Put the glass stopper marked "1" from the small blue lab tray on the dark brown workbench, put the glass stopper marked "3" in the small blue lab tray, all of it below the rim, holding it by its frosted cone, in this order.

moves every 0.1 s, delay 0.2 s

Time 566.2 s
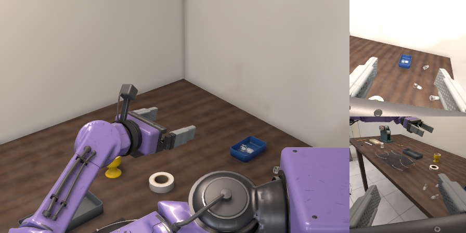C529 R597638451402519507502473596094e662554408 L493635483562524575576507435094e443629360

hold
Le499494501
Le497483500
Le495471499
Le496469501
Le496468501
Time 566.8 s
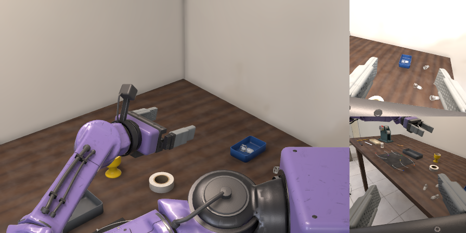C529 R597638451402519507502473596094e662554408 L493635483562524575576507435094e443624359

Le497471502
Re500500499 Le499472502
L500499500e500474503
Re500501499 Le500474503
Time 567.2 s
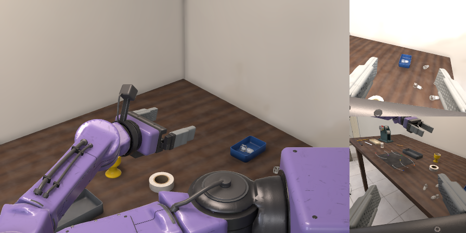C529 R597638451402519507502473596094e662554408 L493635483562524575576507435094e442614360

Le501474504
Le501475504
Le502476506
Le502477505
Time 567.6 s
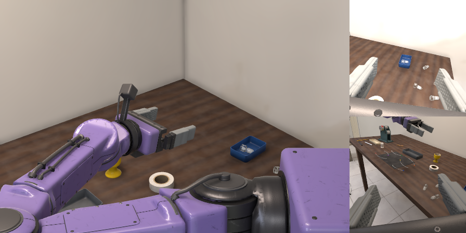C529 R597638451402519507502473596094e662554407 L493635483562524575575507435094e442605361

Le503477506
Le503477505
Le504476507
Le505475508
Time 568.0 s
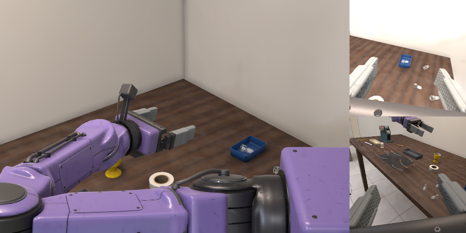C529 R597639451402519507502473596094e662554408 L493635483562524575576507435094e443597363

Le506474510
Le507473511
Le508472512
L505503502498498500500
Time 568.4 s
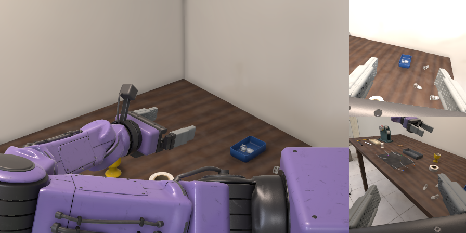C529 R597638451402519507502473596094e662554408 L493635483562524575576507435094e445588366

L511506506495495501500e502491509
L520511511492490501500e496504510
L527515514488487501500e489517513
L532519514486484501500e482534517
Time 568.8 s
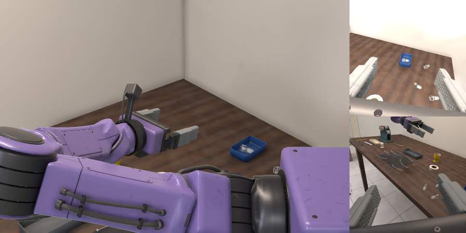C529 R597638451402519507502473596094e662554408 L496637484558528577579505439094e446583370

L534520513485484502500e479547524
L534520512485483502500e481555536
L535520511484483502500e483559546
L535520510484483502500
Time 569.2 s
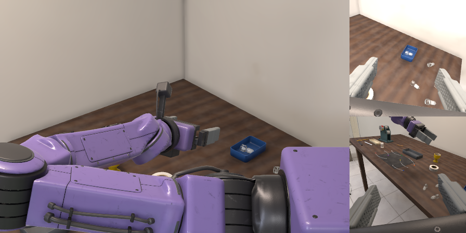C529 R597638451402520507502473596094e662554408 L508644489542543580589498454094e440597378

L535519509484482502500
L535518507484482502500e509558573
L536518506484482502500
L537517505485483502500
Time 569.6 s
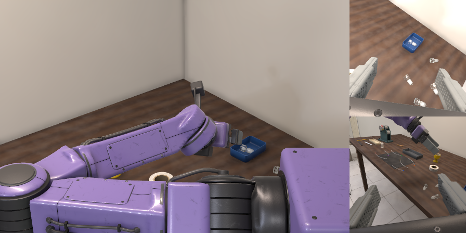C529 R597638451402520507502473596094e662554407 L520651491524559577596493474094e439619399

L537518503485483503500
L537517502484483502500
L538516500484483502500
L538515499485483502500
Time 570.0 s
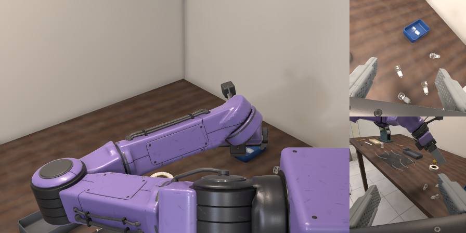C529 R597638451402520507502473596094e662554407 L532657492508573567600494495094e451631424

L536514498486484503500
L530511498488487502500
L523508498490490501500
L514504498494494500500
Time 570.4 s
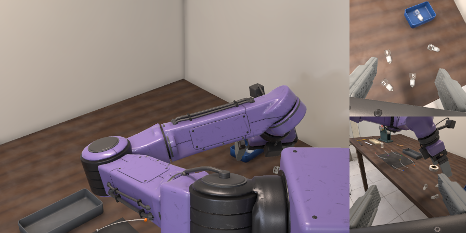C529 R597639451402519507502473596094e662554407 L545663491493584554599498515094e468630441

hold
hold
hold
hold
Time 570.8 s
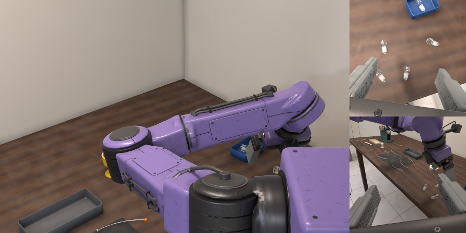C529 R597638451402519507502473596094e662554407 L548664491490587549598500521094e473630445

L499503510500497500460
L497506522500493500460
L496510538500489500461e518507509
L495513548500486500500
L494515555500483500500
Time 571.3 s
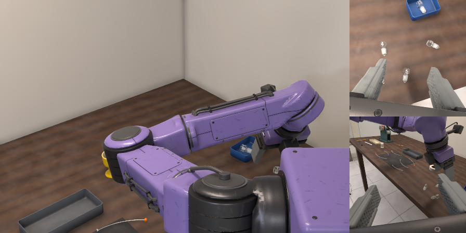C529 R597638450402519507502473596094e662554407 L548665495488587548597500525054e476630446

L493516558501482500500
L494516559501482500500
L494515559501482500500
L494514558501483500500
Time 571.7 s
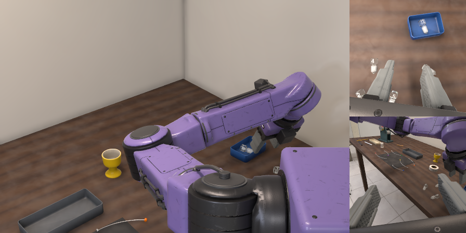C529 R597638451402520507502473596094e662554407 L547670514478587544590500544044e487632451

L494513555501484500500
L495511545501487500500
L497509533501490500500
L499505518
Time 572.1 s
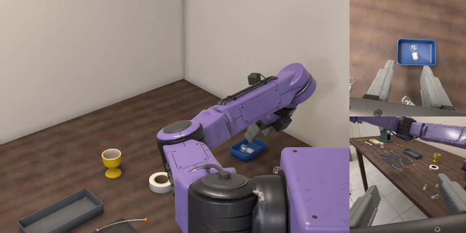C529 R597639451402520507502473596094e662554407 L546675534469587538579501562044e505632455

hold
hold
L499499501501500500500
hold
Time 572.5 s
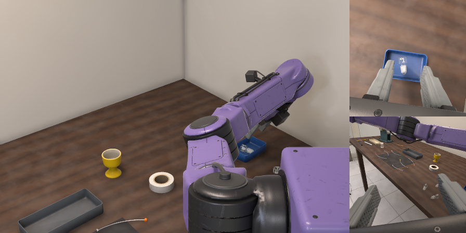C529 R597638451402519507502473596094e662554408 L545677541467587537574500567044e511631455

hold
L497509500498498498488
L493517499496495495500
L490524500494494494500
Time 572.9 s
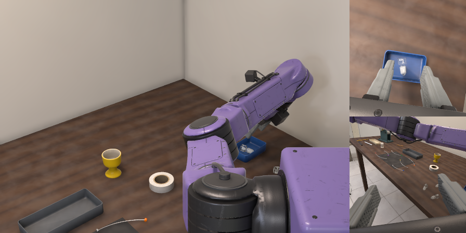C529 R597638451402519507502473596094e662554408 L545677541467587537574500567044e511631455

L490524501495495494500
L493523502496497496500
L495521502
L496520503
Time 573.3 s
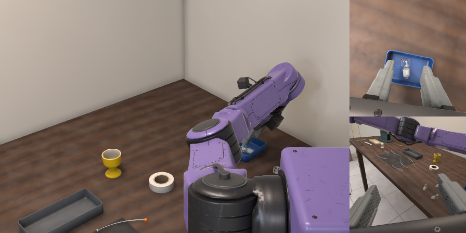C529 R597638451402519507502473596094e662554408 L542685541470591529570500571044e513633454

L496519502
L497513502
hold
hold
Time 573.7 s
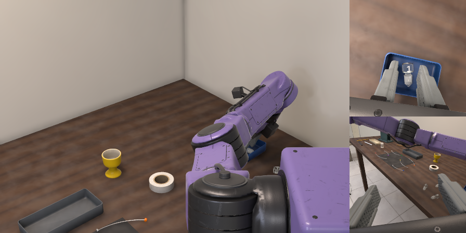C529 R597638451402519507502473596094e662554408 L541692542471592528569500572032e516635454

hold
L500499500501500500480
L500500500
L500500500
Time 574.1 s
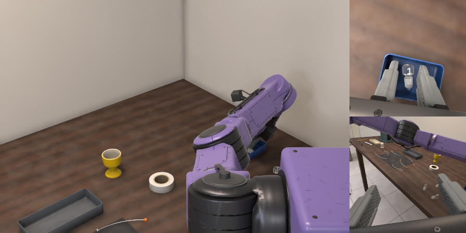C529 R597638451402519507502473596094e662554408 L541693542471591528570500572027e516635454

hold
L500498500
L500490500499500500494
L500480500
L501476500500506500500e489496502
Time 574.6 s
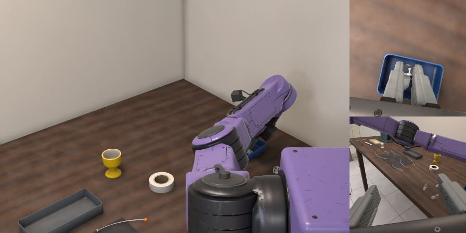C529 R597638451402519507502473596094e662554408 L541692542471591529570500572017e515635454

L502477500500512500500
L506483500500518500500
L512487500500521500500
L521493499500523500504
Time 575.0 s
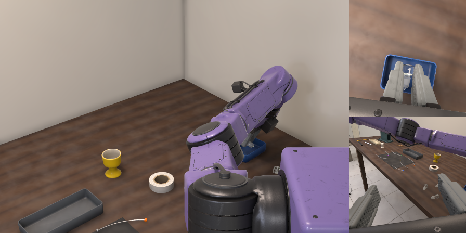C529 R597638451402519507502473596094e662554408 L541685542474591531575500566018e510634454

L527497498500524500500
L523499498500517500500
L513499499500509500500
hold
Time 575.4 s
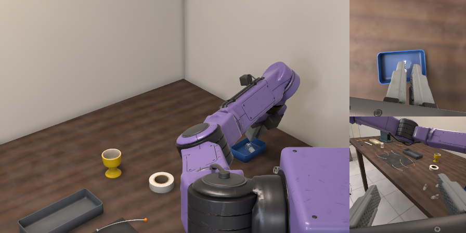C529 R597638451402519507502473596094e662554408 L548682542483591537590500543012e508635454

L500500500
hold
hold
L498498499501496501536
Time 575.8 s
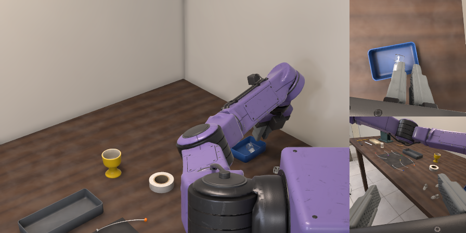C529 R597638451402519507502473596094e662554408 L550682541484591537592500539012e508635454

L496496499502492501500
L493493498503487502500
L491492498504483503500
L491491497505481503500
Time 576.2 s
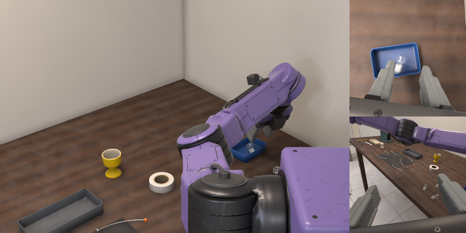C529 R597638451402519507502473596094e662554408 L549681541480590538589500546048e508634454

L491491496505481503500
L492492497504484503500
L494494498502488503500
L496497499501493502500
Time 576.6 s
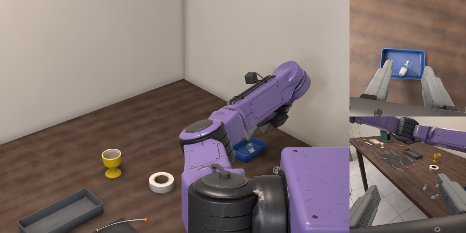C529 R597638451402519507502473596094e662554408 L546678540469587538577500564048e509632455

hold
hold
hold
L500504501500504500481
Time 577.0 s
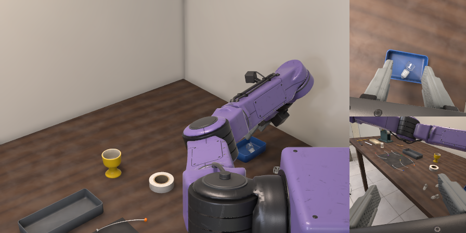C529 R597638451402519507502473596094e662554408 L545677540465586536573500569048e511631455

L500508503500508500500
L500514505500513500500
L499518506500516500500
L499518506500514499500
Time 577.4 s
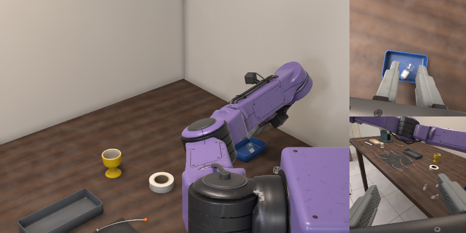C529 R597638451402519507502473596094e662554408 L545680541468586539578500563029e509633455

L499517506500510499500
L499516505
L499518504500503500500
L498519504
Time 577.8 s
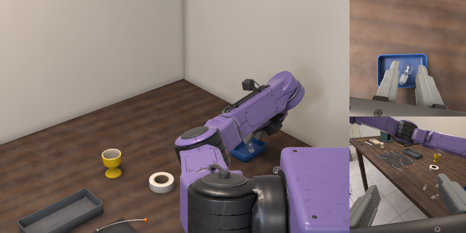C529 R597638451402520507502473596094e662554408 L544686543474587543586500552029e507636453

L497518504
L498512502
hold
L500501500
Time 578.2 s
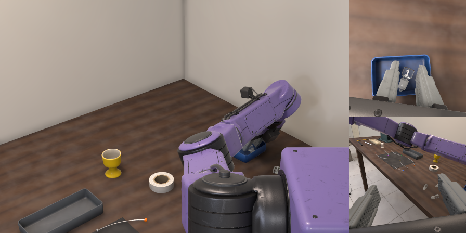C529 R597638451402519507502473596094e662554408 L544692544475587543586500551029e509639453

hold
hold
L500500500500500500483
hold
hold
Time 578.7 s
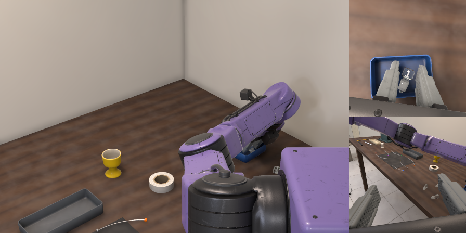C529 R597638451402519507502473596094e662554408 L544692544475587543586500551027e509639453

hold
L500498500500500500494
L500489500
L500480500500501500500
L501476500500506500500
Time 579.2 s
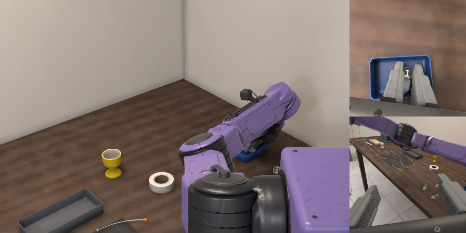C529 R597638451402519507502473596094e662554408 L544692544475587543586500551017e509638453

L503477500500512500500e485497499
L508482499500518500500
L515487498500522500500
L524493496500523500500
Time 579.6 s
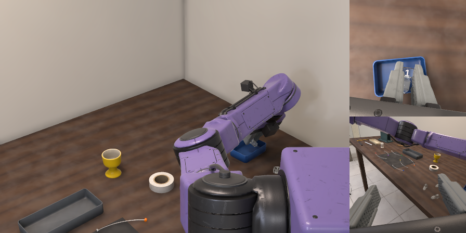C529 R597638451402519507502473596094e662554408 L545684544479587545590500543017e504637453

L530497494500524500500
L533500493500524500500
L533501493500524500500
L533501493500524499500
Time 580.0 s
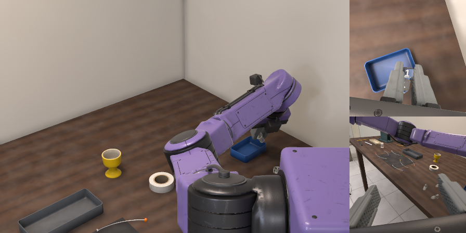C529 R597638451402519507502473596094e662554408 L553682543492587549599500516017e502638453

L533502492500524499500
L531505493500524499500
L526508494500524500500
L518513496500523500500e501510496
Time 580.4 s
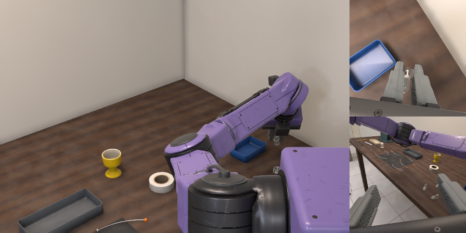C529 R597638451402519507502473596094e662554408 L564683539506587549599500487017e502639452

L511517497500522500500e499513494
L505518498500519499500e498512495
L502517499501514499500
L501515499501508500500
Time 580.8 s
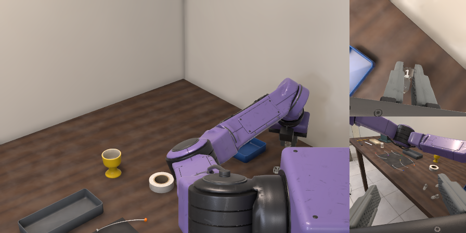C529 R597638451402519507502473596094e662554408 L570687538519587546592500461017e503643451

L501515499500504500500
hold
L500505500
hold
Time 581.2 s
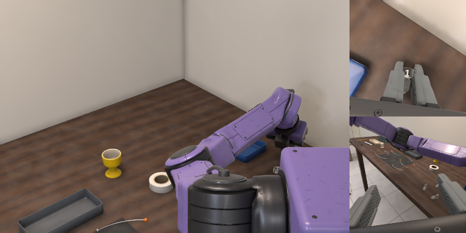C529 R597638451402519507502473596094e662554408 L571693537524587544587500451017e503645450

hold
hold
L500500500500500500515
hold
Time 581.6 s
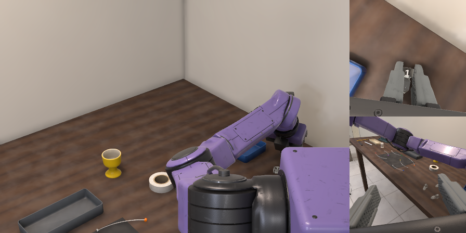C529 R597638451402519507502473596094e662554408 L571693537525587544587500451017e503645450

hold
hold
L499494499
L499485498
L499477497500504500500
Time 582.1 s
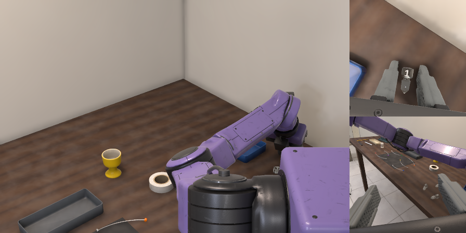C529 R597638451402519507502473596094e662554408 L571693537525587544587500451032e502645450

L500476496500511500500
L500479495500518500500
L500481495500522500500
L499484493500523500500
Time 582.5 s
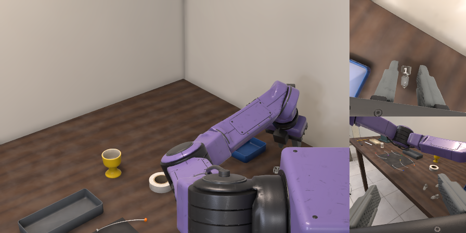C529 R597638451402519507502473596094e662554408 L571685536529586541582500442032e499642451

L498487491500523500500
L495490488500524500500
L493493485500524500500
L490496482500524500500
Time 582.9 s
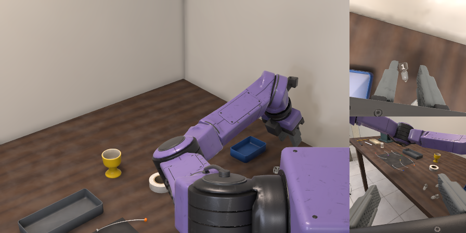C529 R597638451402519507502473596094e662554408 L570681533539587532562501422032e495639451

L489499480499523500500e486502495
L488501479499523500500
L488502479499524500500
L488502479500524500500
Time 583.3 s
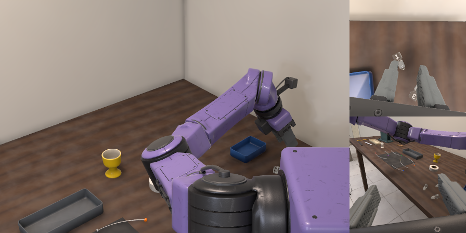C529 R597638451402519507502473596094e662554407 L566680527546587519538500408032e490639450

L488502480500523500500
L490502482500520500500
L492501486499516500500
L495501491499510500500
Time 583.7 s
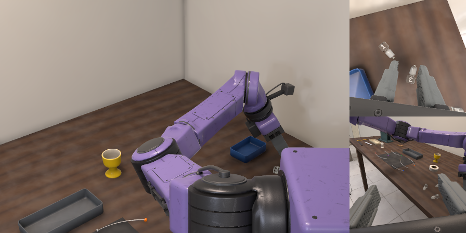C529 R597638451402519507502473596094e662554407 L561680520550587506511501401032e486638448

L497501495
hold
hold
hold
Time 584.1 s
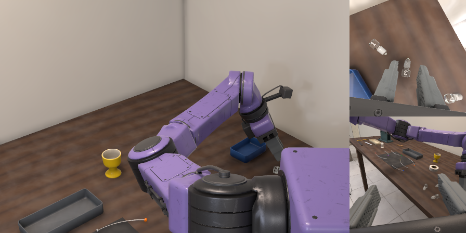C529 R597638451402519507502473596094e662554407 L560681518550587501503500400032e485638448

L505510500
L510520500
L512526500
L511524501
L509521501
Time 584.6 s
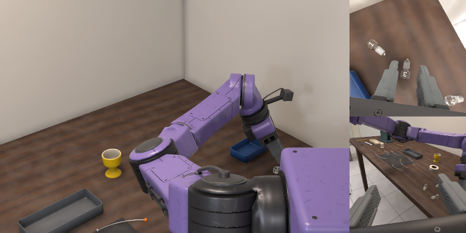C529 R597638451402519507502473596094e662554407 L562685518550587501503500400032e487640448

L508519500
L506513500
hold
hold
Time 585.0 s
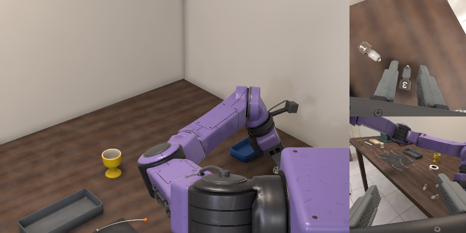C529 R597638451402519507502473596094e662554407 L565692518550587501503500400032e490642448

hold
hold
L500499499500500500477
hold
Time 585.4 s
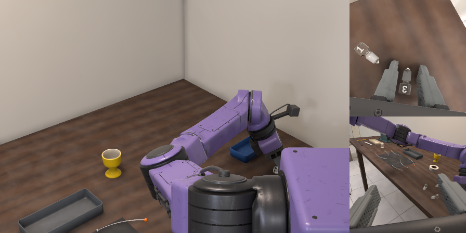C529 R597638451402519507502473596094e662554407 L566693518550587501503500400032e490642448

L500500500
hold
L500495500500500500496
L500486500500499500504
L500476501500495500500
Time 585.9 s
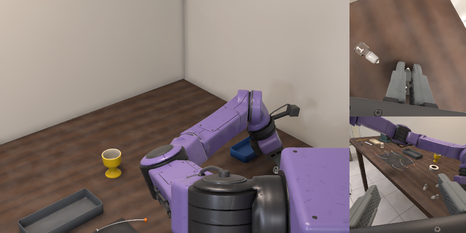C529 R597638451402519507502473596094e662554407 L566693518550587501503500400013e490642448

L499470502500489500500
L496470505500483500500e489496497
L490475510500480500500
L482482519500478500500
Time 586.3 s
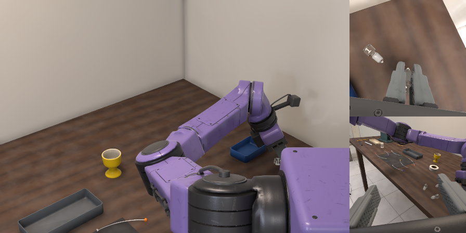C529 R597638451402519507502473596094e662554407 L565684518549587507514500401013e487640448

L474490526500477500500
L469496531500477500500
L466500533500477500500
L466500533501478500500
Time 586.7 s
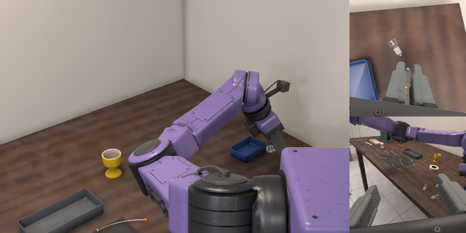C529 R597638451402519507502473596094e662554408 L558679527546587519540499408013e485639448

L467501531501478500500
L471501527501481500500
L477501521500485500500
L485500514500490500500
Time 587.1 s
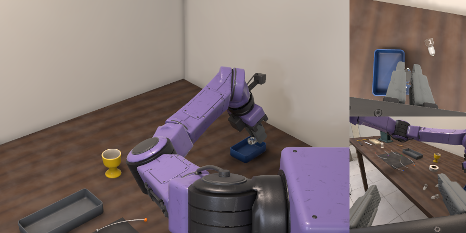C529 R597638451402519507502473596094e662554408 L547680538540587531562499421013e485638448

L493500507
hold
hold
L500500500
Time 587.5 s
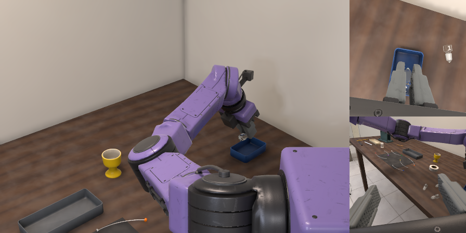C529 R597638451402519507502473596094e662554408 L544680542537587534569499427013e485637449

hold
L501504501
L504511503
L506517503
L506519503
L503518502
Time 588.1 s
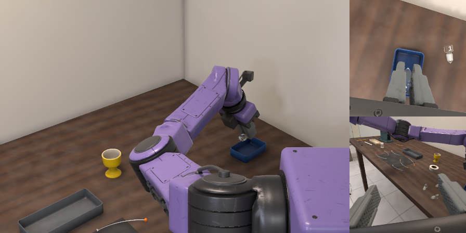C529 R597638451402519507502473596094e662554408 L544682542537587534568499427013e487638449

L501517501
L500516500
L500516500
L500513500
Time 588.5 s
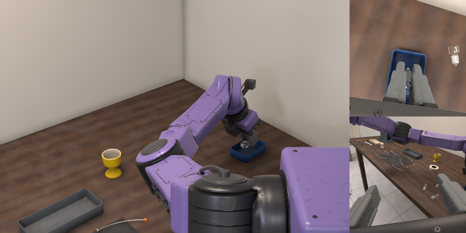C529 R597638451402519507502473596094e662554408 L545688543537587534568499427013e489640449

hold
hold
hold
L500501500500500500510
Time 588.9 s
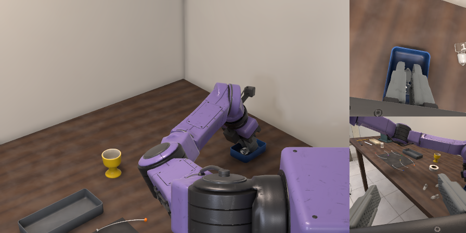C529 R597638451402519507502473596094e662554408 L545692543537587534568500427013e490641448

L500501500500500500509
hold
hold
L500494499
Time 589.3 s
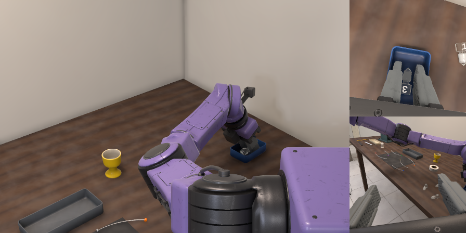C529 R597639451402519507502473596094e662554408 L545693543537587534568500427022e490642448

L499485499e496498499
L497474496e491495498
L495467492
L493461486
L491455480
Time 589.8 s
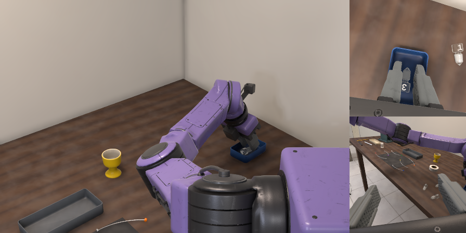C529 R597638451402519507502473596094e662554408 L545687542537587534569500427022e487640448

L491456478500500500500
L492462480
L495475486
L497487493
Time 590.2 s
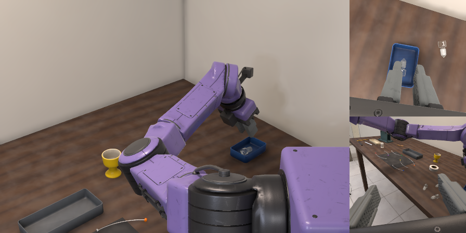C529 R597638451402519507502473596094e663554408 L542672536537586535569500427022e478635446

hold
hold
hold
hold
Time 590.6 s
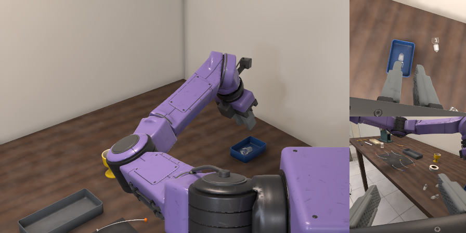C529 R597638451402519507502473596094e663554408 L540667534537586534569500427022e476634445

hold
hold
hold
hold
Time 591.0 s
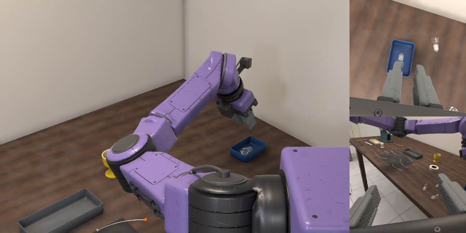C529 R597638451402519507502473596094e662554408 L540667534537586534569500427022e476634445

hold
hold
hold
hold
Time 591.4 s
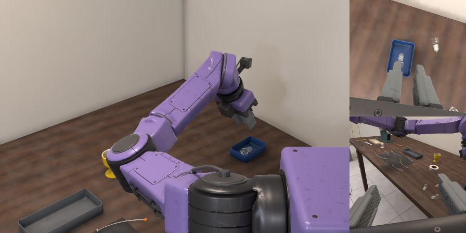C529 R597638451402519507502473596094e662554408 L540667534537586534569500427022e476634445

done
